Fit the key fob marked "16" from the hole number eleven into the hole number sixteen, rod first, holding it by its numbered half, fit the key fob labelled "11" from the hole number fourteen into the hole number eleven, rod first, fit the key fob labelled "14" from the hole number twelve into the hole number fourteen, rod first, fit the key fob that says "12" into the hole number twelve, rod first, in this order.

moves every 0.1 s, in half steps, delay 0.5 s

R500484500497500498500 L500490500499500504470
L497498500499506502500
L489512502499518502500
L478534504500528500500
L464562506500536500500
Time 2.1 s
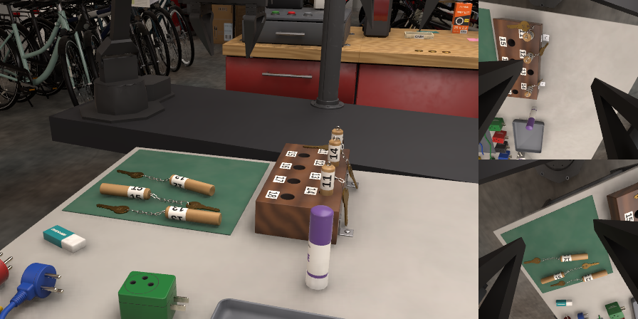C523 R496541462499600501592501461066 L560526433501600500592499461066

L453584511502540501500
L444600514502542501500
L441610514502542501500
L442616515502542501500
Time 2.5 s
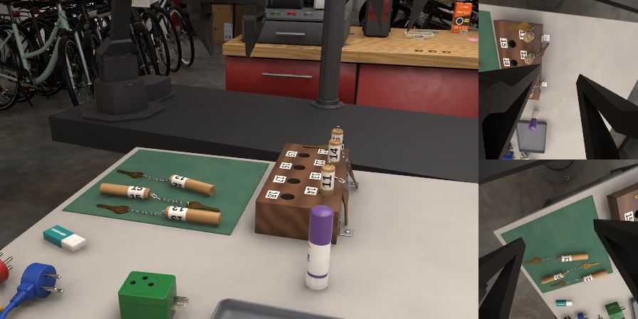C523 R496541462499600501592501461066 L559526433501600500590499456036

L450606516502538501500
L459588513502532501500
L471564509502522501500
L481542506500514503500
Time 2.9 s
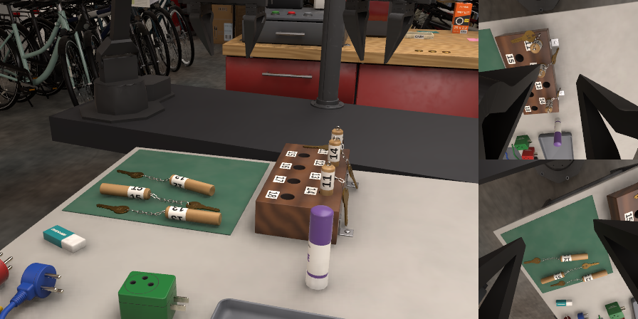C523 R496541462499600501592501461066 L552540434502600501578499437036

L488524503500508503500
hold
hold
hold
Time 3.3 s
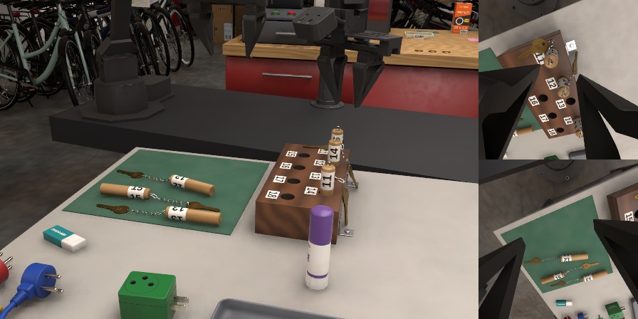C523 R496541462499600501592501461066 L544557436503600501563499423036

L498500503
L498516503
L497532505
L495548504
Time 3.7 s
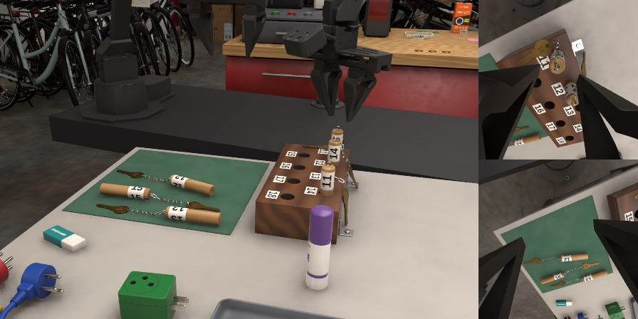C523 R496541462499600501592501461066 L543561437503600502560500420036

L494554505500500500500
L495548504
L495534504
L496518502
hold
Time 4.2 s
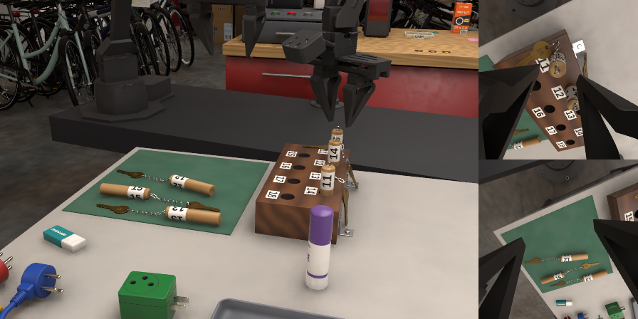C523 R496541462499600501592501461066 L543564437503600502560500420036

L498500503
L498498503500500503464
hold
hold
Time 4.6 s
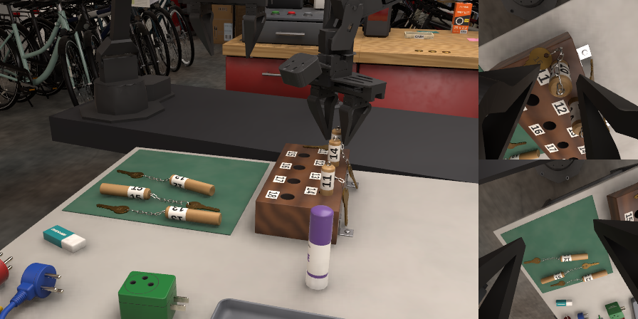C523 R496541462499600501592501461066 L542572437503600502560499420036

hold
L497492505
L492464504501502506500
L490434503499502509500
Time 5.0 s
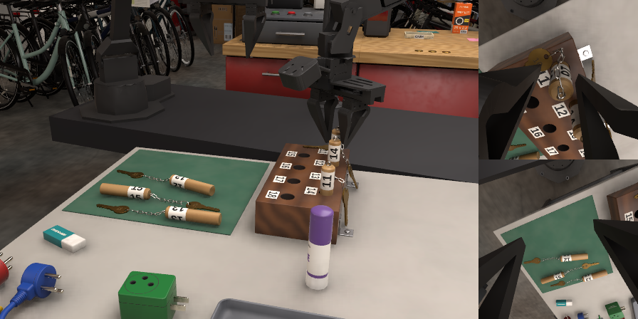C523 R496541462499600501592501461066 L542573437503600502560499420020

L489402502
L490380500
L492372501497498510500
L493380500497496510500
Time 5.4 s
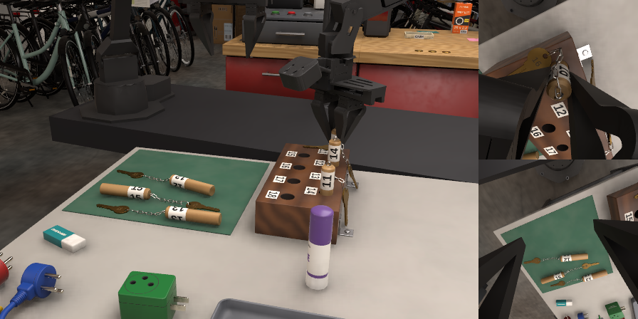C523 R496541462499600501592501461066 L542573437503600502560499420017

L486404495498484506500
L474432489499472504500
L459452478499462504500
L443472469499458502500
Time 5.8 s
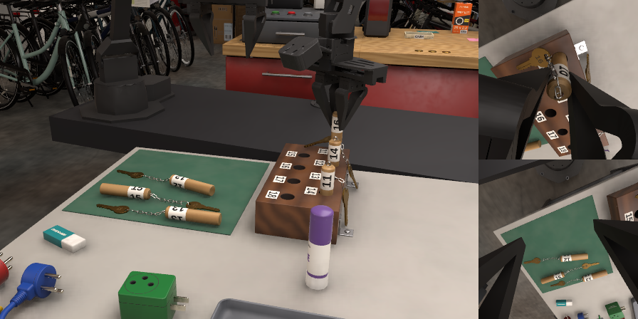C523 R496541462499600501592501461066 L542564437503600502559500420017

L433478462499458502500
L427484461498458503500
L432492461498458503500
L440504464498458503500
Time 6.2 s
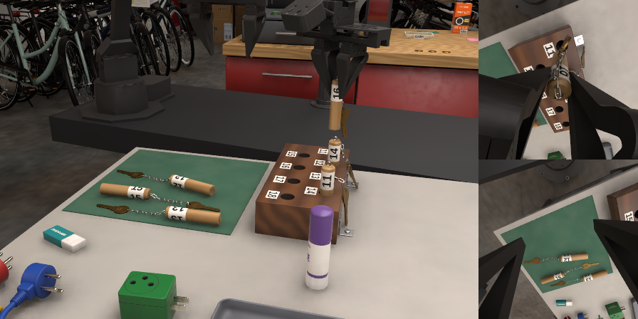C523 R496541462499600501592501461066 L540552436502600502567500426017

L457520471498468503500
L475534477499478502500
L490530473
L498518464499496504500
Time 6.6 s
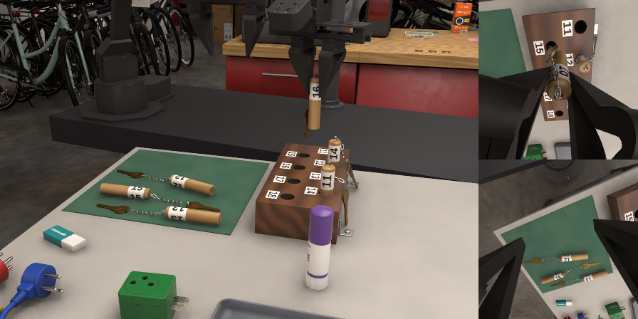C523 R496541462499600501592501461066 L530551431503600502583499444017

L506508460
L508502464
L506502475
L502506487
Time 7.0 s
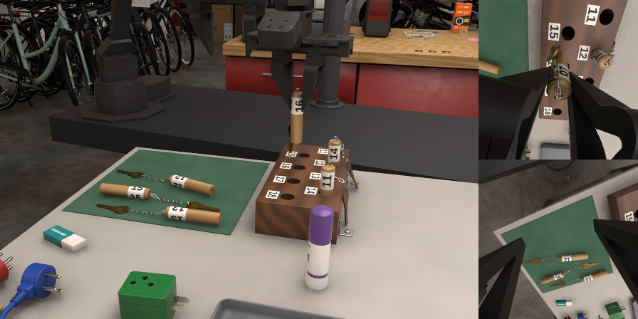C523 R496541462499600501592501461066 L524556427504600502591498459017

hold
hold
hold
hold
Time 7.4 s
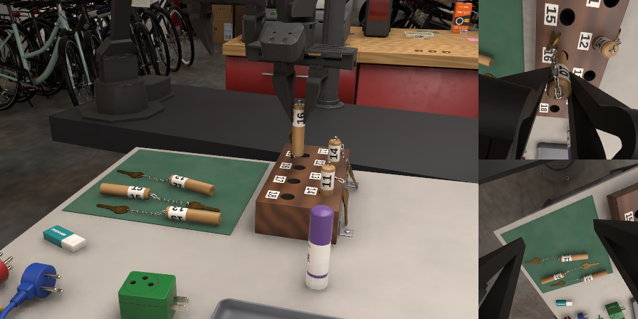C523 R496541462499600501592501461066 L525558422503600502592498460017

L500486497499500504500
L501480498497500508500
L501482498
L500486497
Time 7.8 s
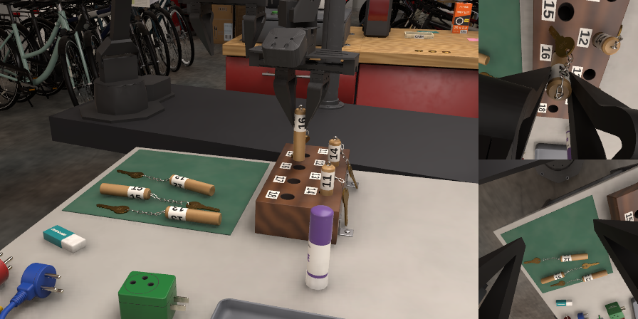C523 R496541462499600501592501461066 L525560421503600502592498460017

L498484499
L498490499
L498508499500500503500
L498524499502500497500
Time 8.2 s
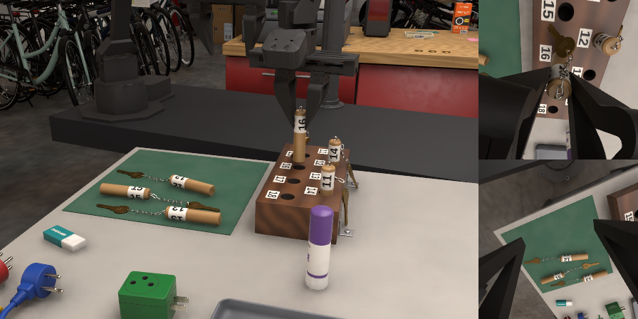C523 R496541462499600501592501461066 L525561421503600502592498460017

L500528500
hold
hold
hold
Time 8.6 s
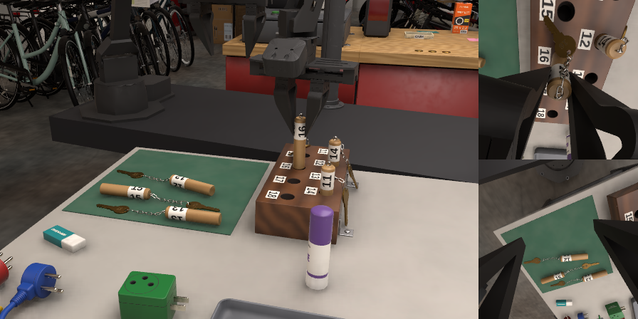C523 R496541462499600501592502461066 L525563421503600502592498460017

L498494499498500506500
L497494498497500510500
L497498498498500513500
L497498498497500515500
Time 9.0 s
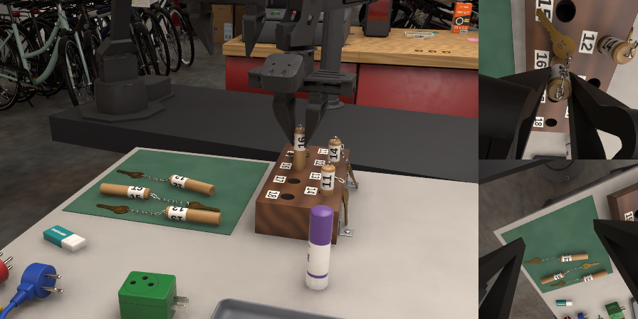C523 R496541462499600501592502461066 L525567421505600503592497460017

L497490498
L496484499498500513510
hold
L497476498
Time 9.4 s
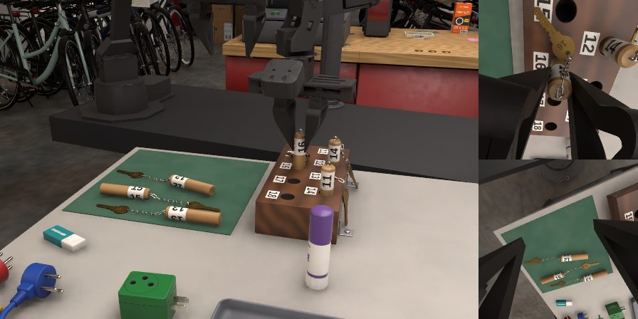C523 R496541462499600501592502461066 L525570421505600503592497460017

hold
L496466495
L493446495496500509500
L493424495
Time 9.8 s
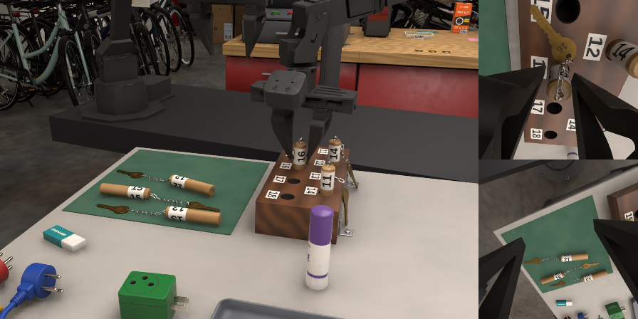C523 R496541462499600501592502461066 L525573421501600503592500460027

L492394494
L490376493497504510509
L494390484498514506500
L504414471499528502500
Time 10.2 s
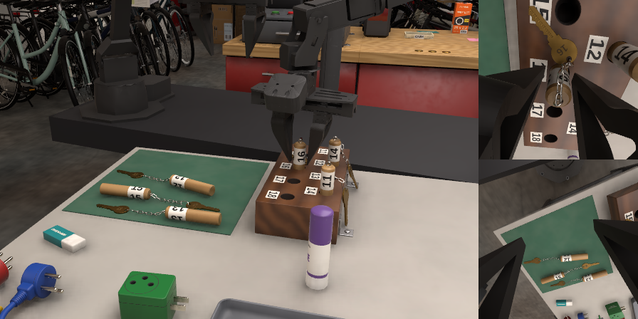C523 R496541462499600501592502461066 L525574421501600503592500460027

L513436450499536502500
L520454431498540503500
L523472416498540503500
L525482410497540505500
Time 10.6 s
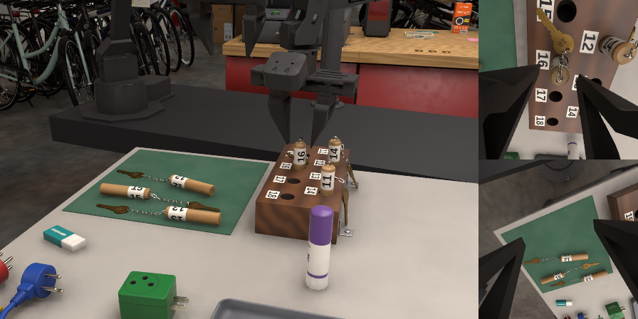C523 R496541462499600501592502461066 L525565421502600503591500459036

L522492415497538505500
L515500427497536508500
L510508448498528506500
L508512469499520504500
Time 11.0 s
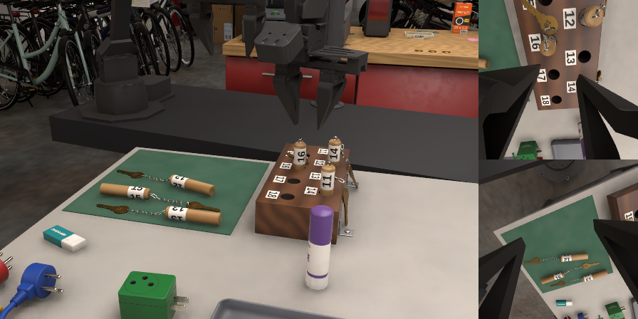C523 R496541462499600501592502461066 L527557415503600503580500440036

L505512486
L503506495
hold
hold
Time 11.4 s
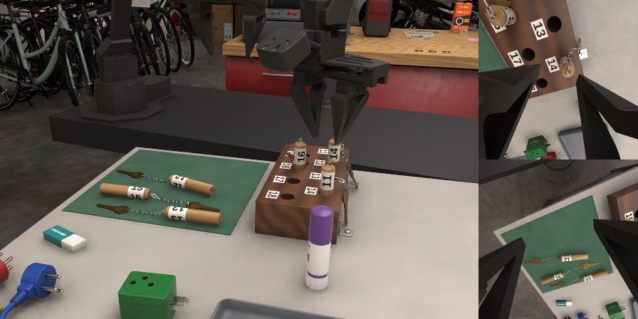C523 R496541462499600501592502461066 L531558402503600502564500424036

L497512498
L494528498
L494546498500500503500
L496554499
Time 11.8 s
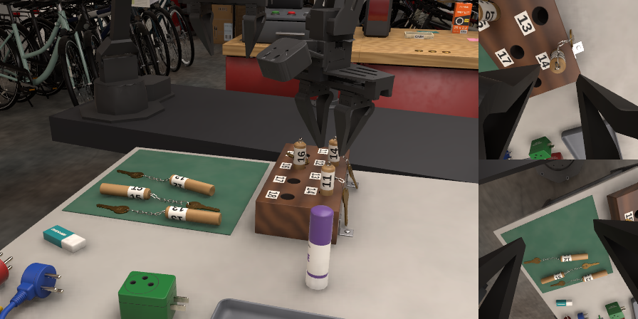C523 R496541462499600501592502461066 L532561399502600502559500420036

L497548500
L498536499
hold
hold
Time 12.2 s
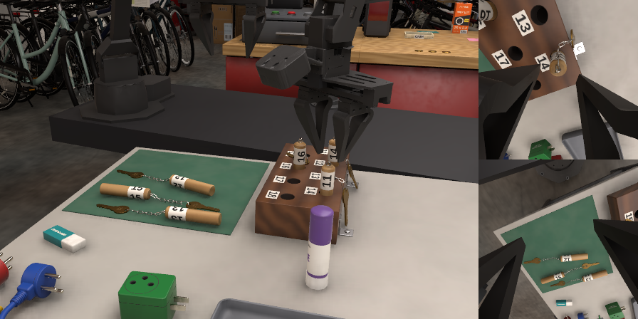C523 R496541462499600501592502461066 L532564399502600502559501420036

hold
L497496498499500502464
hold
hold
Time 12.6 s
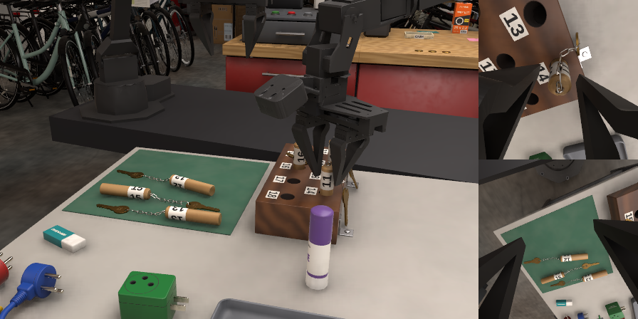C523 R496541462499600501592502461066 L532572399502600503559501420036

hold
L497488498
L495460497498500506500
L493426495496500509500
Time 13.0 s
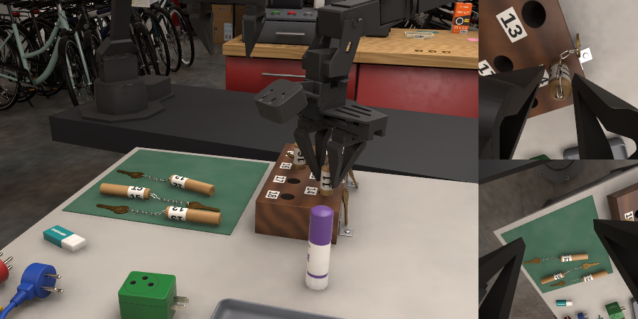C523 R496541462499600501592502461066 L532573399502600503559501420017

L492396494
L493372495
L497362498
L504366505
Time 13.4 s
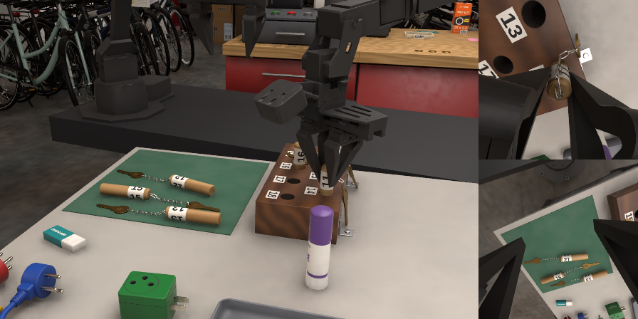C523 R496541462499600501592502461066 L532573399502600503559501420017

L520392524
L539418545496498509500
L555436571
L565452591
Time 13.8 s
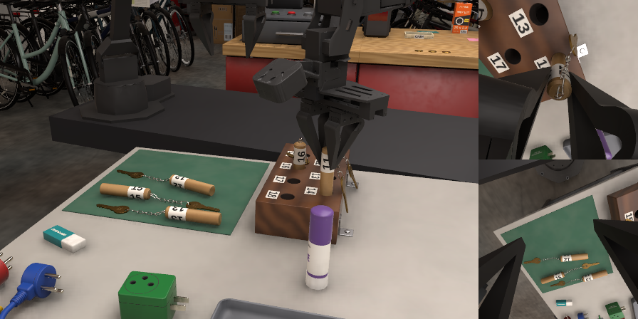C523 R496541462499600501592502461066 L532564399503600503559501419017

L568462605497502505500
L565468612
L554476620
L541482622
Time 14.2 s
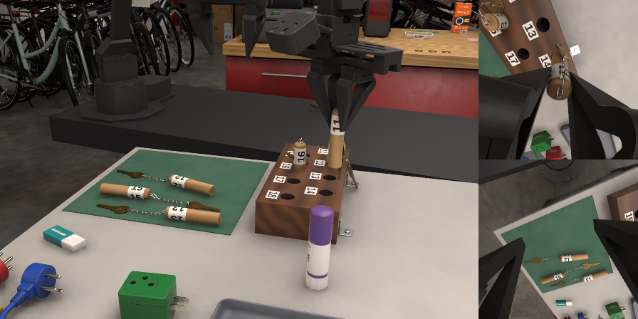C523 R496541462499600501592502461066 L536553403502600503560501420017

L519492614
L500502600
L484522570498502503500
L478538538499500502500
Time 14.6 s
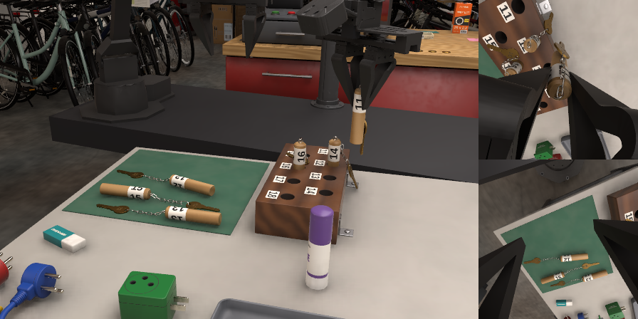C523 R496541462499600501592502461066 L546550418502600503560501420017

L468532507499500502500
L459524485499500502500
L461506479
L466494478
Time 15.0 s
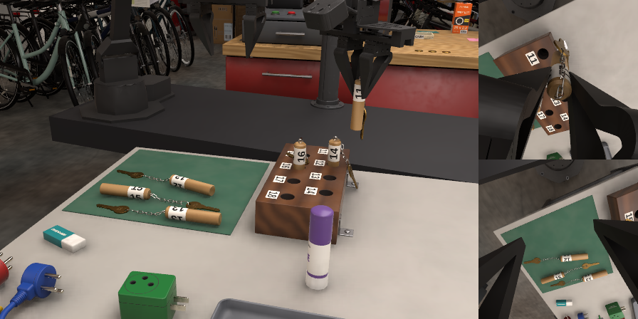C523 R496541462499600501592502461066 L549552436503600502560500420017

L480500486499500504500
L490508493
L493506495500500503500
L497504498
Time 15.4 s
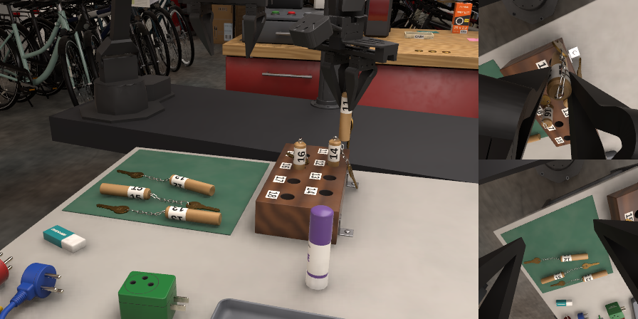C523 R496541462499600501592502461066 L545558439504600502560499420017

hold
hold
L500500497
L500504497
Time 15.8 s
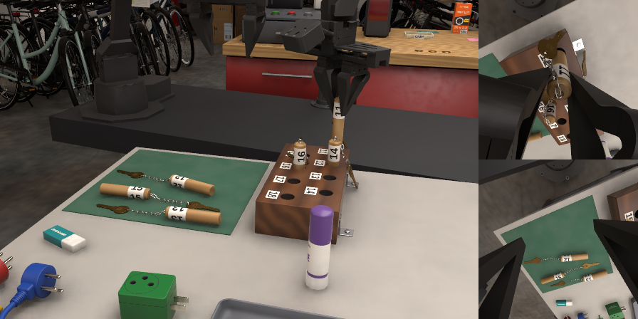C523 R496541462499600501592502461066 L542560437503600502559500420017

L500506497499500502500
L500508497
L498510499
L498514499
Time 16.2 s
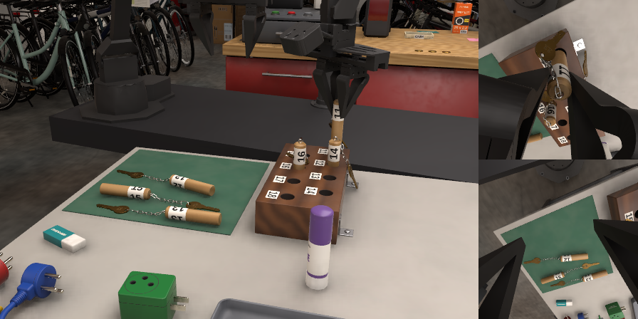C523 R496541462499600501592502461066 L542560437503600502559500419017

L498524499501500498500
L500530500501500496500
L500524500501500496500
hold
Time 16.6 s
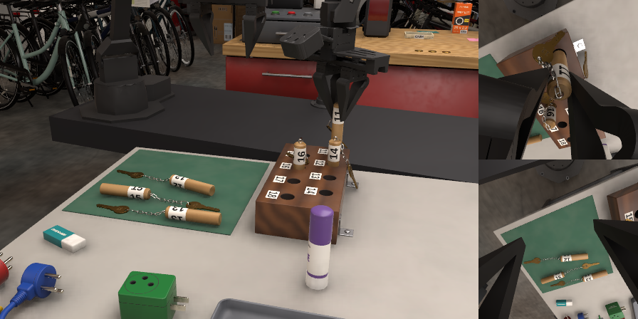C523 R496541462499600501592502461066 L542562437503600502559500419017

hold
L498498499500500500500
hold
hold
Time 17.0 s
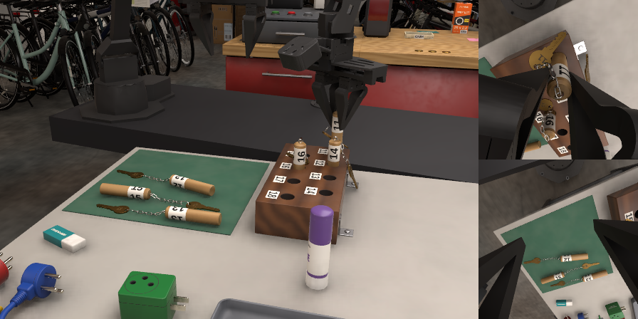C523 R496541462499600501592502461066 L542566437505600502559499419017

L498506499500500503500
L497516500501500506500
L499526502500500507500
L500528500500500507500
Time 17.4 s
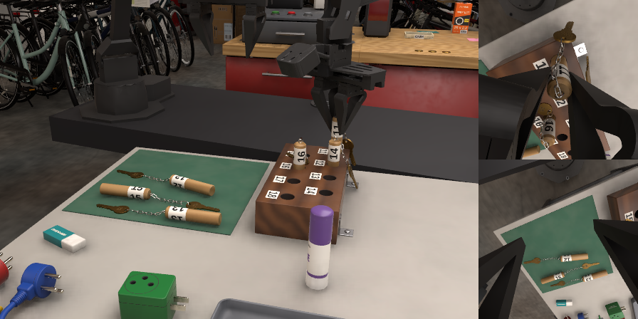C523 R496541462499600501592502461066 L542567437506600502559498419017

L500522500500500507500
L497516500501500506510
L497508500
hold
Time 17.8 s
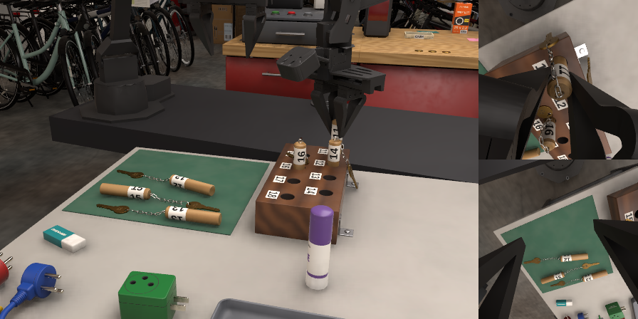C523 R496541462499600501592502461066 L542569437506600503559499419017

L500500500500500503500
L498492499
L494464498498500506500
L492428497499500509509
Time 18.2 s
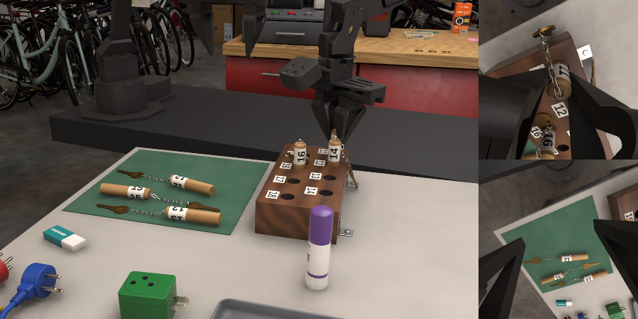C523 R496541462499600501592502461066 L542573437503600503559500420026

L491394496
L488370489499500509500
L484388467498500506500
L481420444498500503500
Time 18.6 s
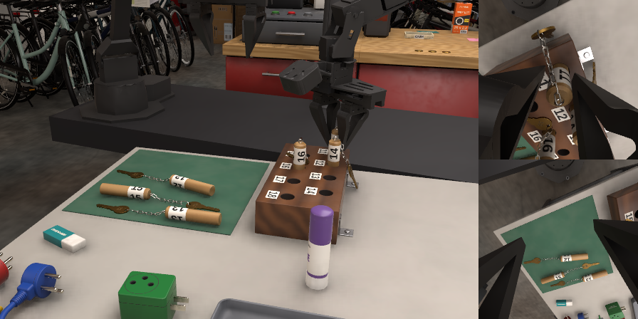C523 R496541462499600501592502461066 L542574437503600503559501419027

L478456428498498503500
L477490425498496503500
L480506442497498505500
L482506463
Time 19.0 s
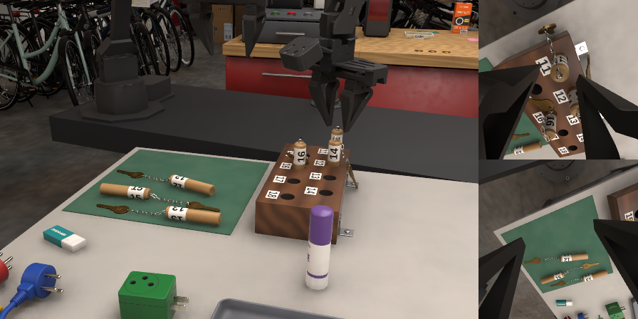C523 R496541462499600501592502461066 L542564437503600503559501419036

L482500480497500508500
hold
hold
hold
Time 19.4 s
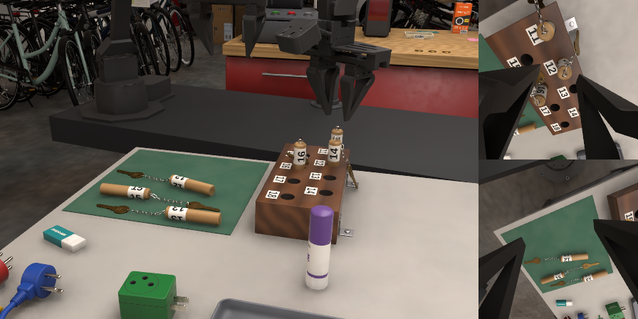C523 R496541462499600501592502461066 L540558427503600503559500420036

L495510497498500503500
L498532499499500502500
L501552498
L503560500500498500500
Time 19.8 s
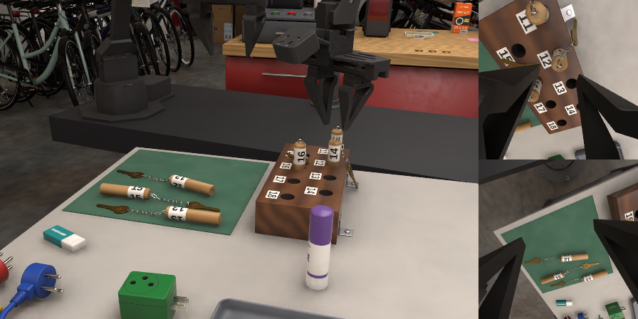C523 R496541462499600501592502461066 L538561424503600502560500420036

L501550498
L500536500
L498520499
L498508499
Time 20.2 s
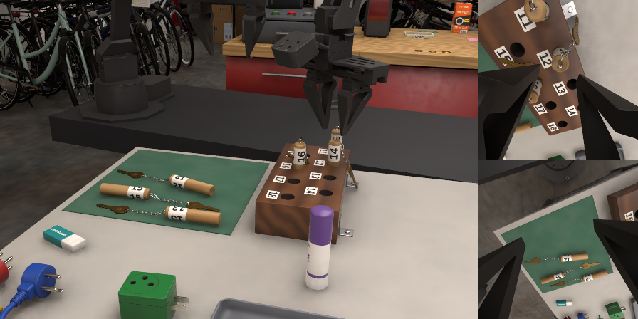C523 R496541462499600501592502461066 L538563424502600502560500420036

hold
L498498499499500502464
hold
hold
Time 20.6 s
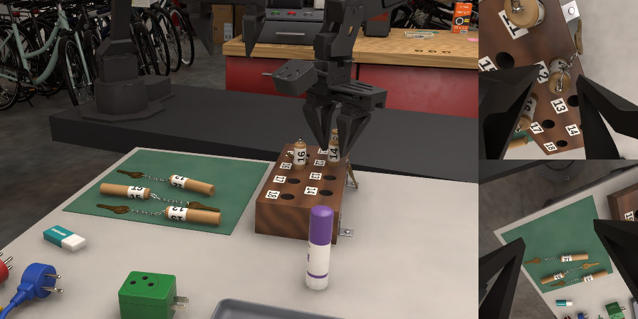C523 R496541462499600501592502461066 L539572424503600502560500420036

hold
L498490499
L497464498499500504500
L494430498497500508500
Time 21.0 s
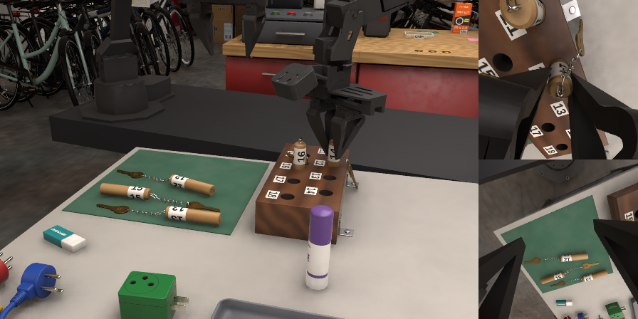C523 R496541462499600501592502461066 L539573424503600502560500420017

L494400498
L493378495
L493368495496500512500
L494378491
L495400472497500508500
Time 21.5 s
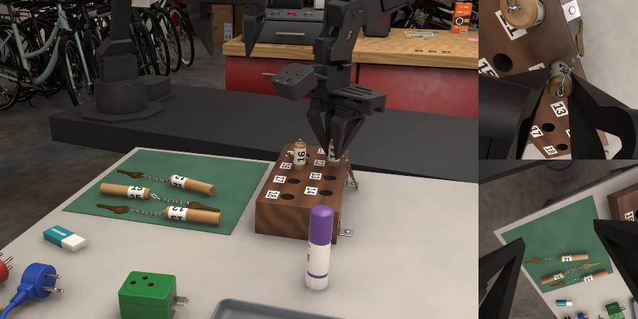C523 R496541462499600501592502461066 L539572424503600502560500420017

L494426447499500504500
L494448415
L493472392
L493488389
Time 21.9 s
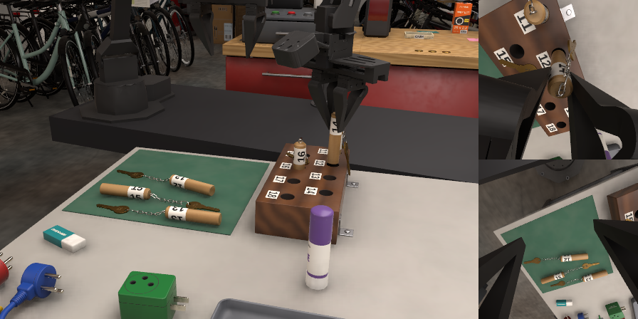C523 R496541462499600501592502461066 L538560424503600502560500420017

L493502399
L493522431
L487534459
L473526479
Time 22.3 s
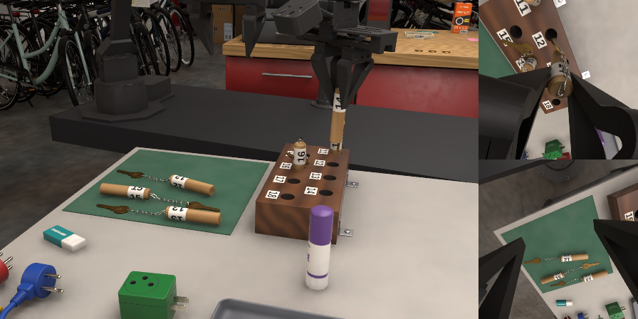C523 R496541462499600501592502461066 L538551416503600502559500419017

L460510487
L459496488
L464488492
L478496497
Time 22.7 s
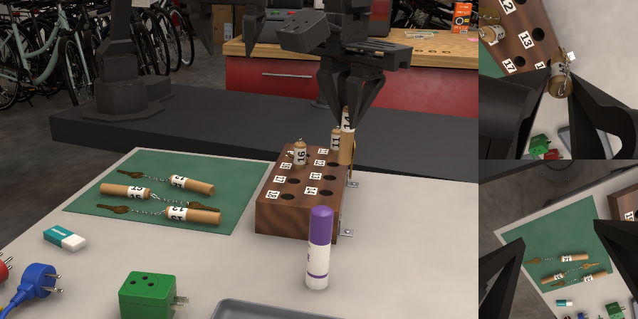C523 R496541462499600501592502461066 L538554402503600503560501420017

L488504499
L493502500
L497500500
hold
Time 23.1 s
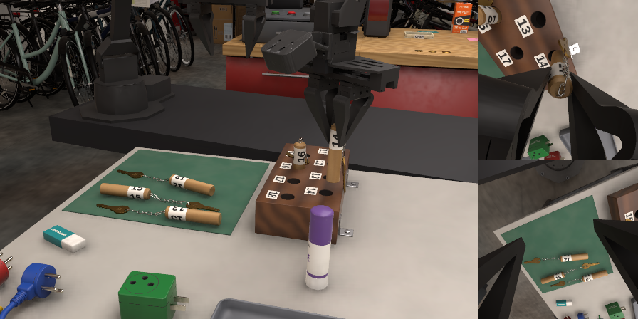C523 R496541462499600501592502461066 L533558399503600503560501420017

hold
L498484503
L499478504495500507500
L499480504
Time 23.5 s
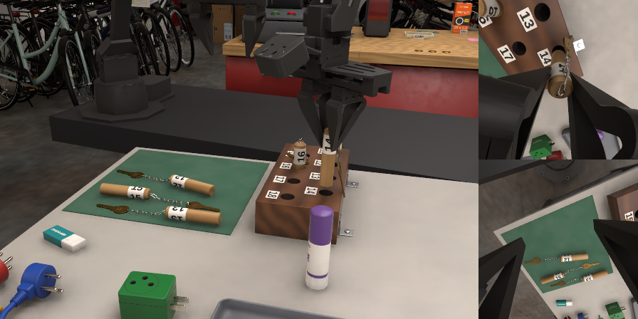C523 R496541462499600501592502461066 L531560399502600503560501420017

L498484503
L497480500
L497486500497500508500
L499504502499500502500
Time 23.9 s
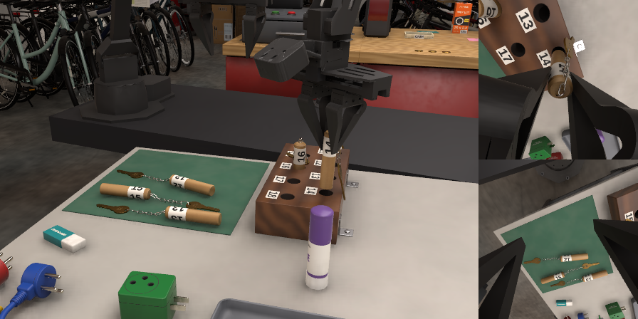C523 R496541462499600501592502461066 L532560399502600503560501420017

L500520503501500498500
L500520503502500497500
L499518502
hold
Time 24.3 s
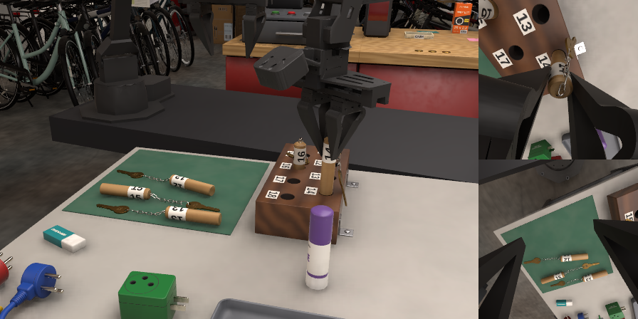C523 R496541462499600501592502461066 L532563399503600503560500420017

hold
R501486496500512493470 L498504499
R500490493505524489500 L497514498499500504500
R495500487513544485500 L497522498
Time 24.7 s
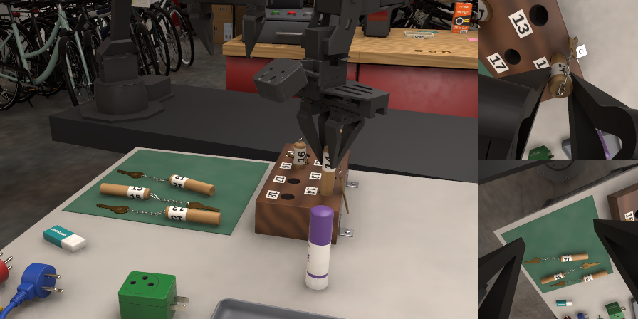C523 R496541462499600501592502461066 L532567399504600503560500420017

R488512479518558481500 L497526498
R482520470521568478500 L497522498499500504500
R478524462520572475500 L496516499499500504510
R471534455520572472500 L496508499500500503509
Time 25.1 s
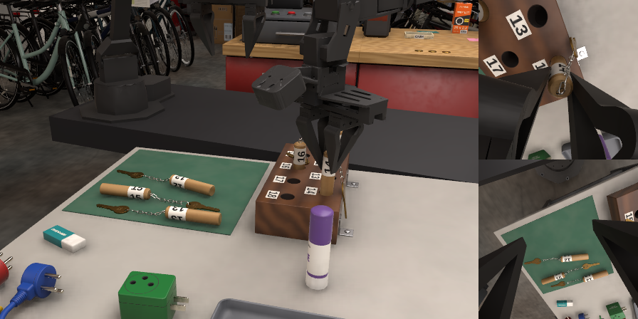C523 R497541463500600502591501459048 L532568399505600504560500420017

R467538447518572471500 L498496499500500503500
R464544440515572469500 L497462498498500506500
R463550434512574467500 L496424495496500509500
R464552430508574464500 L497384493
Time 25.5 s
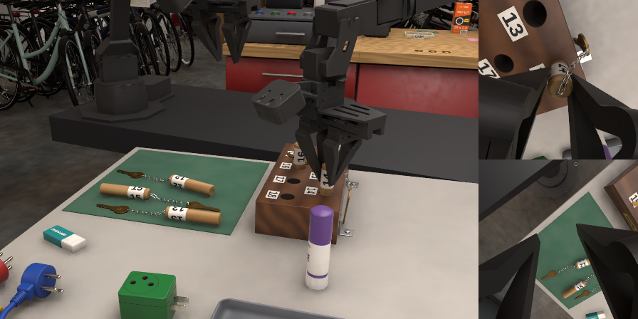C523 R495544460511599511574499432036 L532573399504600504560501420018

R462552429504574463500 L500348490
R463540427500574463500 L522338479496500509500
R463530427494574464500 L546348469
R466522431490574463500 L564378462497500508500
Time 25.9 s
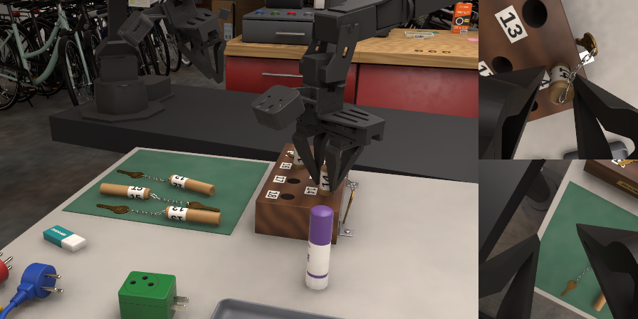C523 R490552451530595513541499409036 L532574400504600504560501420026

R469520436487574464500 L568404460495498507500
R474512447484566467500 L556428469
R480506456483558473500 L543446481
R486498468485542480500 L527458493
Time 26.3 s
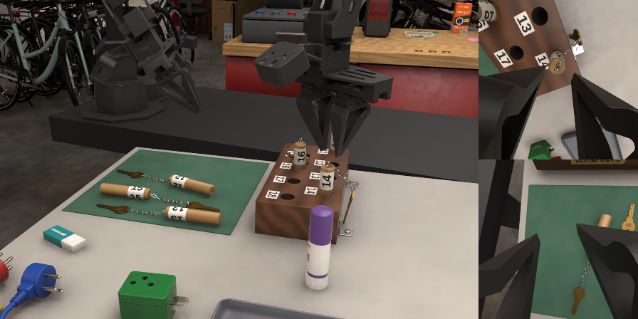C523 R483561440550587499501499400036 L533559399504600505559501419026

R490490476488530486500 L517464497
L510468500497500505500
R495474489492510494500 L507468500
hold
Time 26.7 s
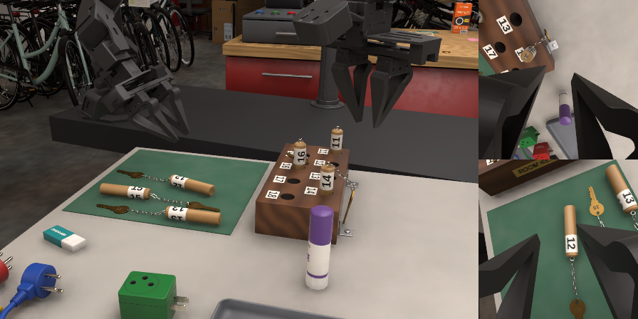C523 R478570431559577476463499407036 L542549393504600504560501420026

hold
R497496500496500499500
R498520506499498502500
R499542509500496503500
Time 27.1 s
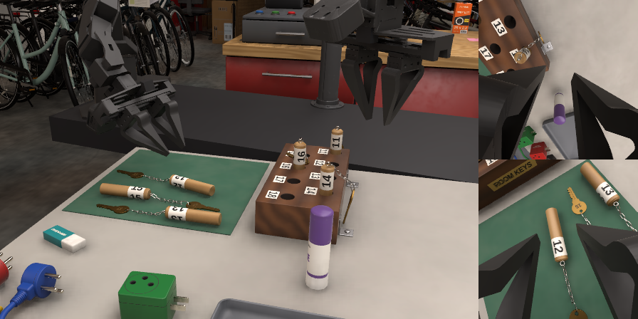C523 R477573428559572464449499414036 L544548392504600505560501420026

R500556510502496504500
R501556508
R504550505
R506538502
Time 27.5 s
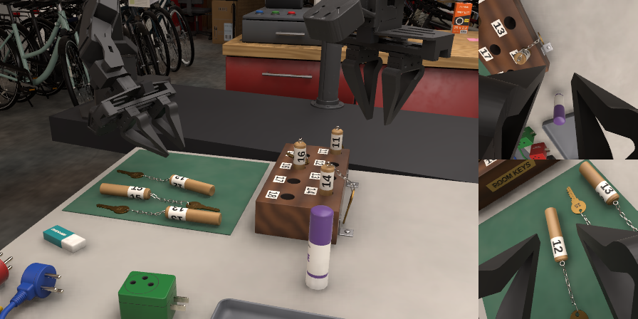C523 R477574429559572464449499414036 L544548392504600505560501420026

R506528502
hold
R504504498498500499464
hold
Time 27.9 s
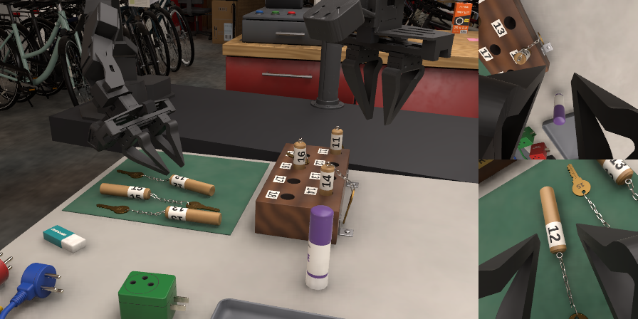C523 R477583430558574466451499413036 L544548392504600505560501420026

hold
hold
R502488497
R504458491496500499500
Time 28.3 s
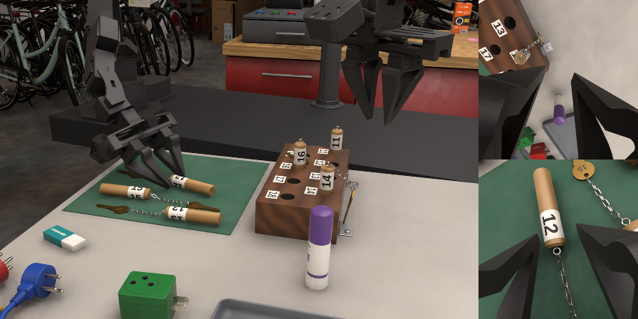C523 R477588431558574466451499413035 L544548392504600505560501420026

R508426486492498497500
R506410485492492501500
R506402485491482506500
R506426492498466516500
R506452502504450525500
R509462509506438533500
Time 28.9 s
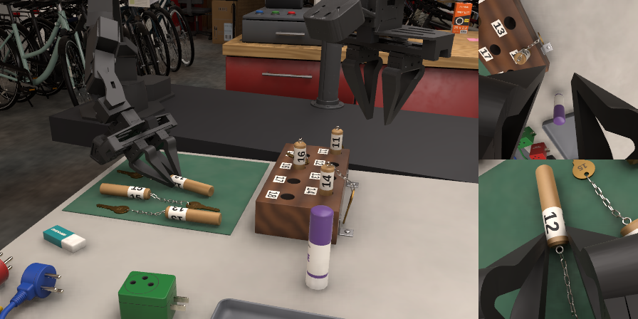C523 R477588431558574466451499413017 L544548392504600505560501420026

R512470514508432537500
R520464517504430540500
R527456517499428539500
R532454518494428540500
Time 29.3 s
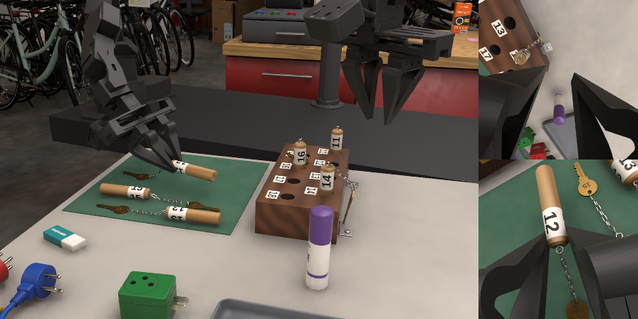C523 R478581431558576472457499410017 L544548392504600505560501420026

R536450518492428539500
R543446516488430538500
R548444512486430537500
R553440511480430535500
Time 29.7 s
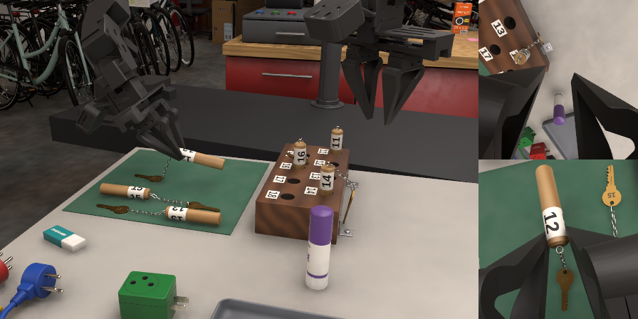C523 R479577433549587495491499400017 L544548392504600505560501420026

R561440511477430533500
R566440510474430530500
R571442507472432529500
R573442501469432527500
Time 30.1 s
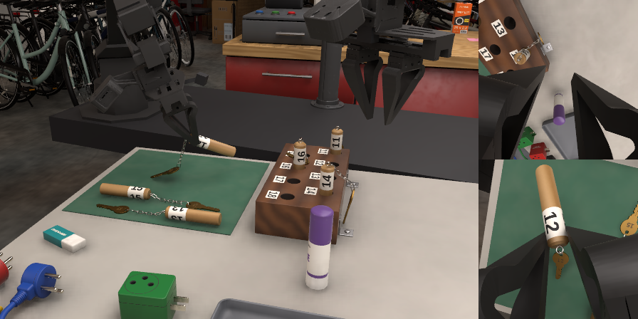C523 R484572437528596509531500405017 L544548392504600505560501420026

R575442495467432523500
R577440489463432518500
R580440484461432514500
R581440479459432510500
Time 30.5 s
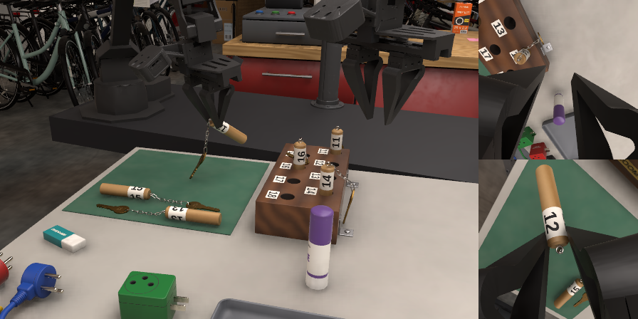C523 R492565439506600506565501424017 L545548392504600505560501420026

R583440476458432507500
R582436475457432501500
R579432475455432497500
R579434473456430493500
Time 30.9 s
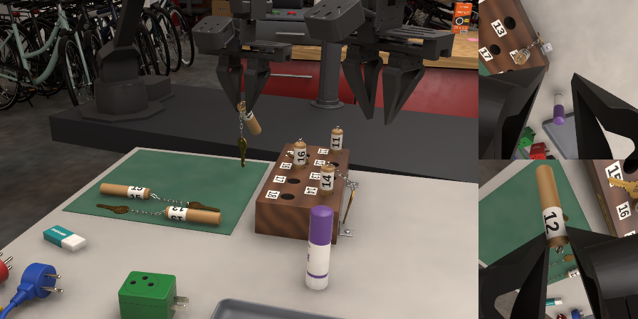C523 R504559439493599490589502455017 L545548392504600505560501420026

R574432472457430489500
R571426469456430483500
R568430467458432480500
R563436464459432475500
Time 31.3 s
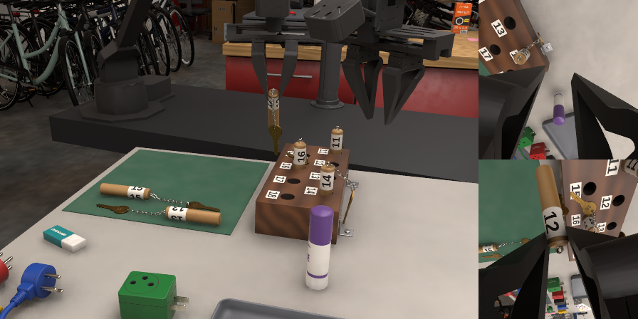C523 R517552437495595468600502492017 L545547392504600505560501420026

R556444459463434473500
R549458452467442474500
R540470447476456475500
R530486455486474482500
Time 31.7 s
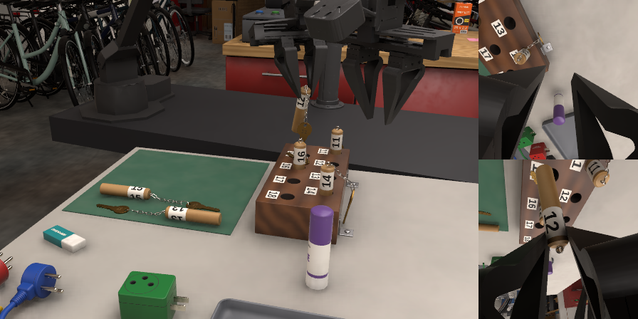C523 R529550432513587452595503532017 L545547392504600505560501420026

R521496463
R513486478494496491500
hold
hold
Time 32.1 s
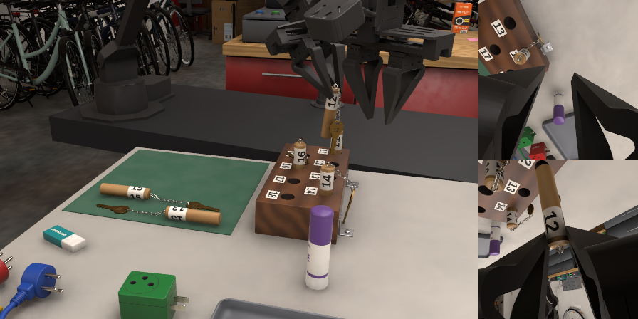C523 R540548427541575448575505566017 L545547392504600505560501420026

hold
R510480493
R512488494495500497500
R503484502
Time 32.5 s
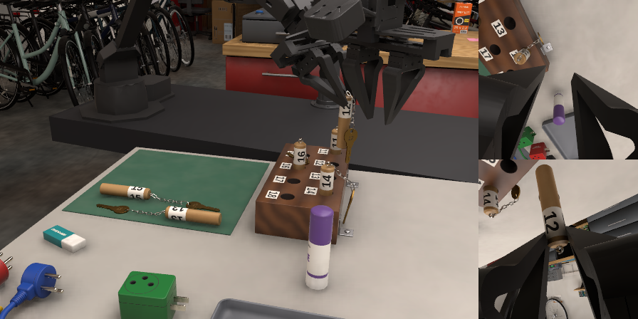C523 R543550421551570450568504574017 L545547392504600505560501420026

R490472517493498495500
R483466524
R481446523
R486436512
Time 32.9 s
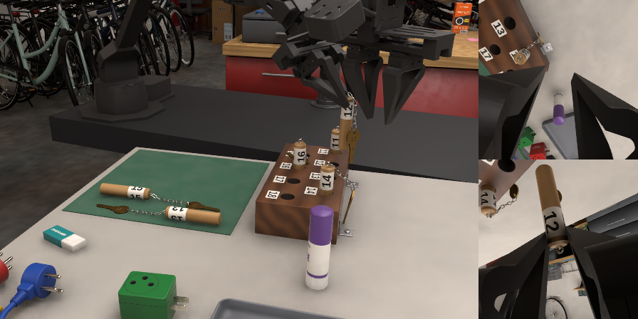C523 R543551421551570450567503574017 L545547392504600505560501420026

R491448506
hold
hold
hold
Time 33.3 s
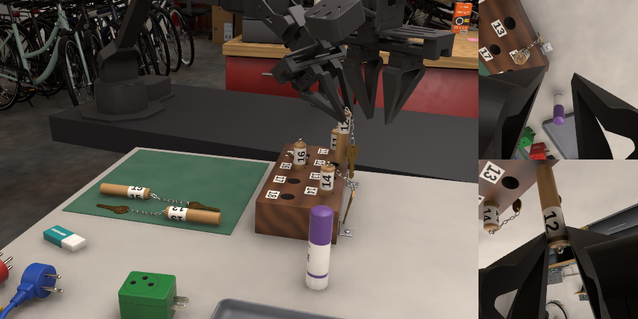C523 R542557422550572451567504574017 L545547392504600505560501420026

hold
R496444499
R494448501
R494450501
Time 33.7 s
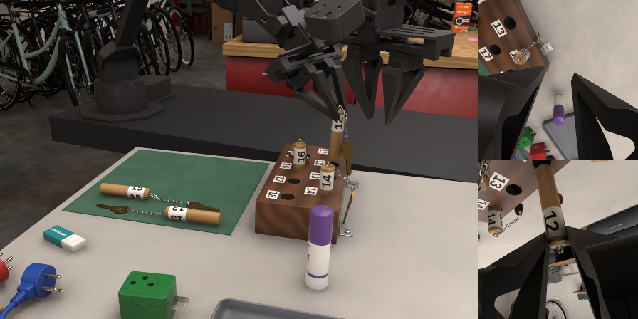C523 R541557424551571451566504575017 L545547392504600505560501420026

R497448500
R498450499
R500458497
R501486496495500497500
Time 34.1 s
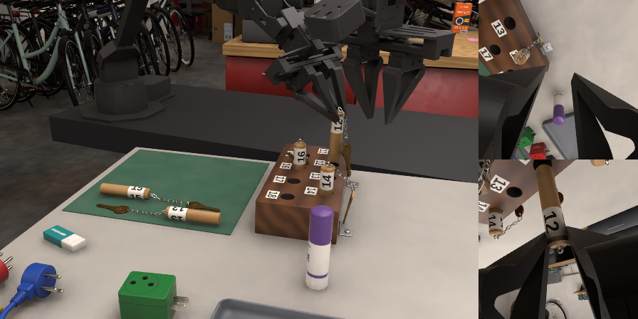C523 R541557424551571451566504575017 L545547392504600505560501420026

R502512497500500500500
R502518497
R502518497502500501500
hold
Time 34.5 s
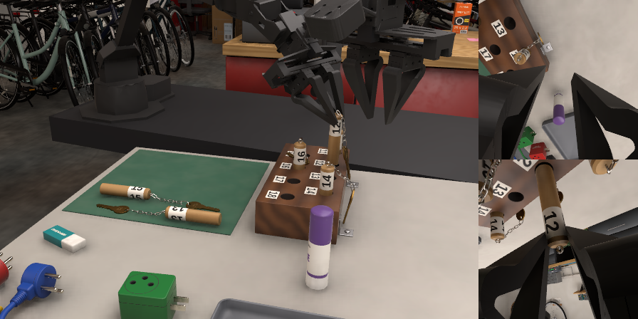C523 R540559424551571451566504575017 L545547392504600505560501420026

hold
R501490496496500495500
R501498496495498494500
R501508496
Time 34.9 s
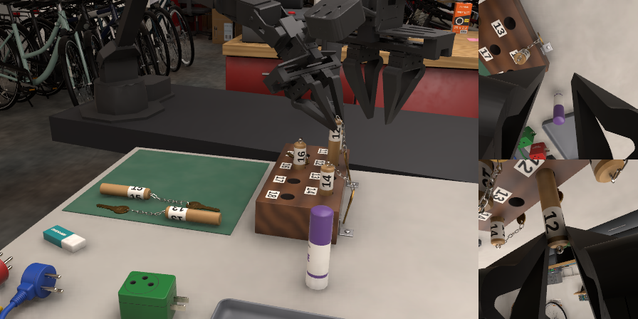C523 R540562424550572452567504575017 L545547392504600505560501420026

R500510497495500494500
R500508497
R500504497495500497510
R501496498495500497509
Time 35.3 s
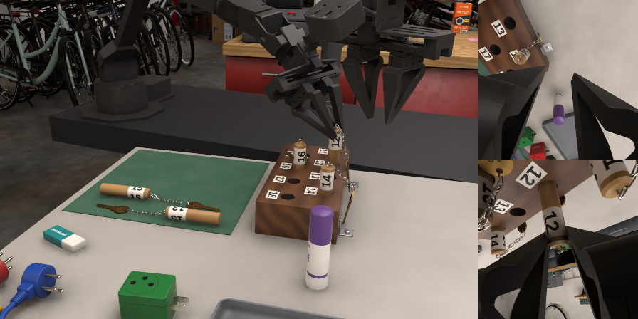C523 R540564424550573452566503575017 L545547392504600505560501420026

R502484497
R503446495495502494500
R505402493493502493500
R503362495
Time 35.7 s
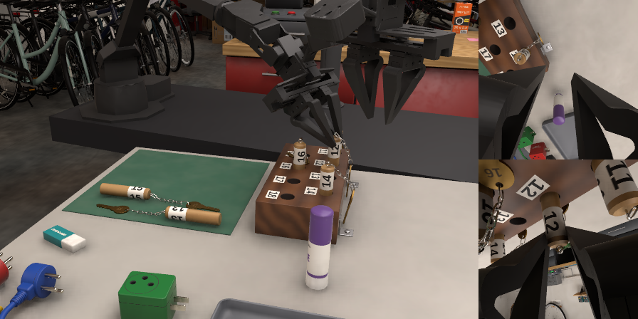C523 R540568424551571452566503575017 L545547392504600505560501420026

R499330502491500496500
R478322524491500496500
R456336547492500497500
R448360559
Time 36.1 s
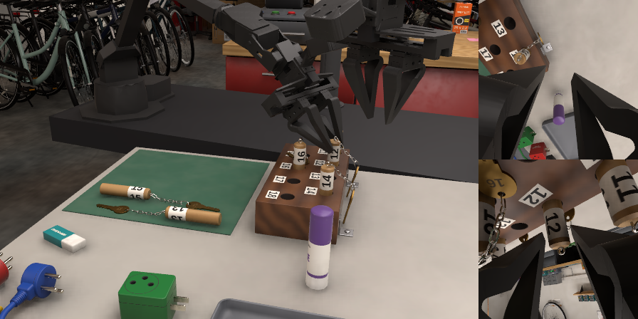C523 R540569425551571451566504575026 L545547392504600505560501420026

R448392559
R457418546
R470436532
R482444519
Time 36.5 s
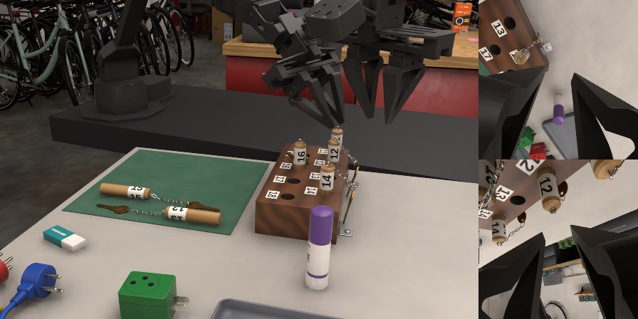C523 R539557425550572452566504575026 L545547392504600505560501420026

hold
hold
hold
hold
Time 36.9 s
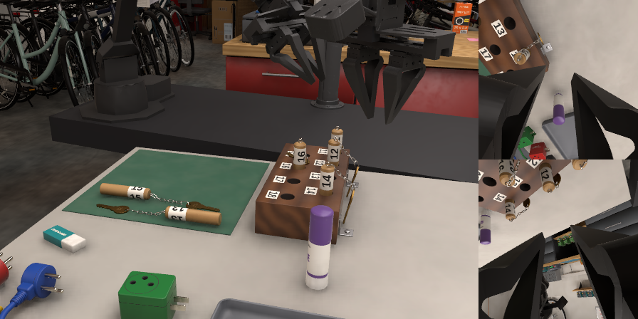C523 R532544433550572452566504575026 L545547392504600505560501420026

hold
hold
hold
hold
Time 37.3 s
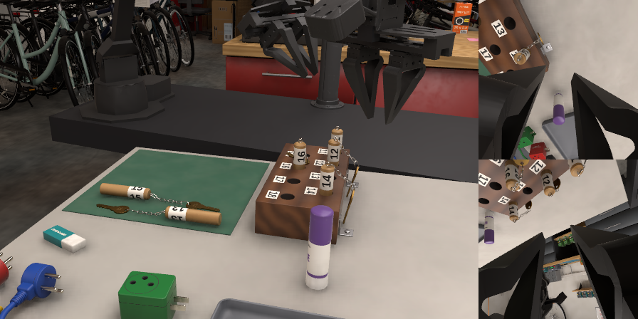C523 R530543435550572452566504575026 L545547392504600505560501420026

hold
hold
hold
hold
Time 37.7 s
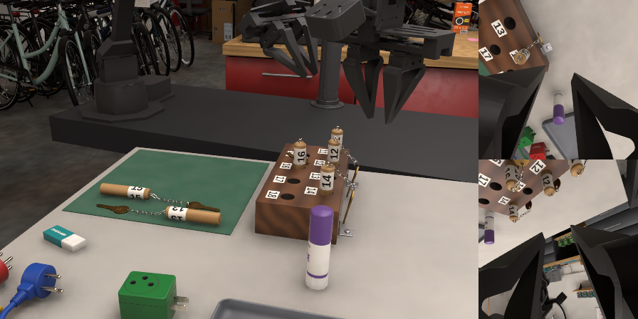C523 R530543435550572452566504575026 L545547392504600505560501420026

hold
hold
hold
hold
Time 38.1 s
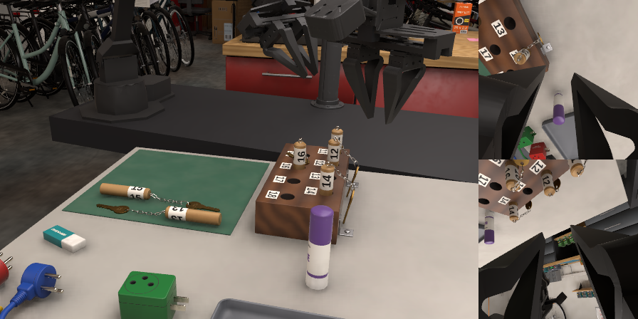C523 R530543435550572452566504575026 L545547392504600505560501420026

done
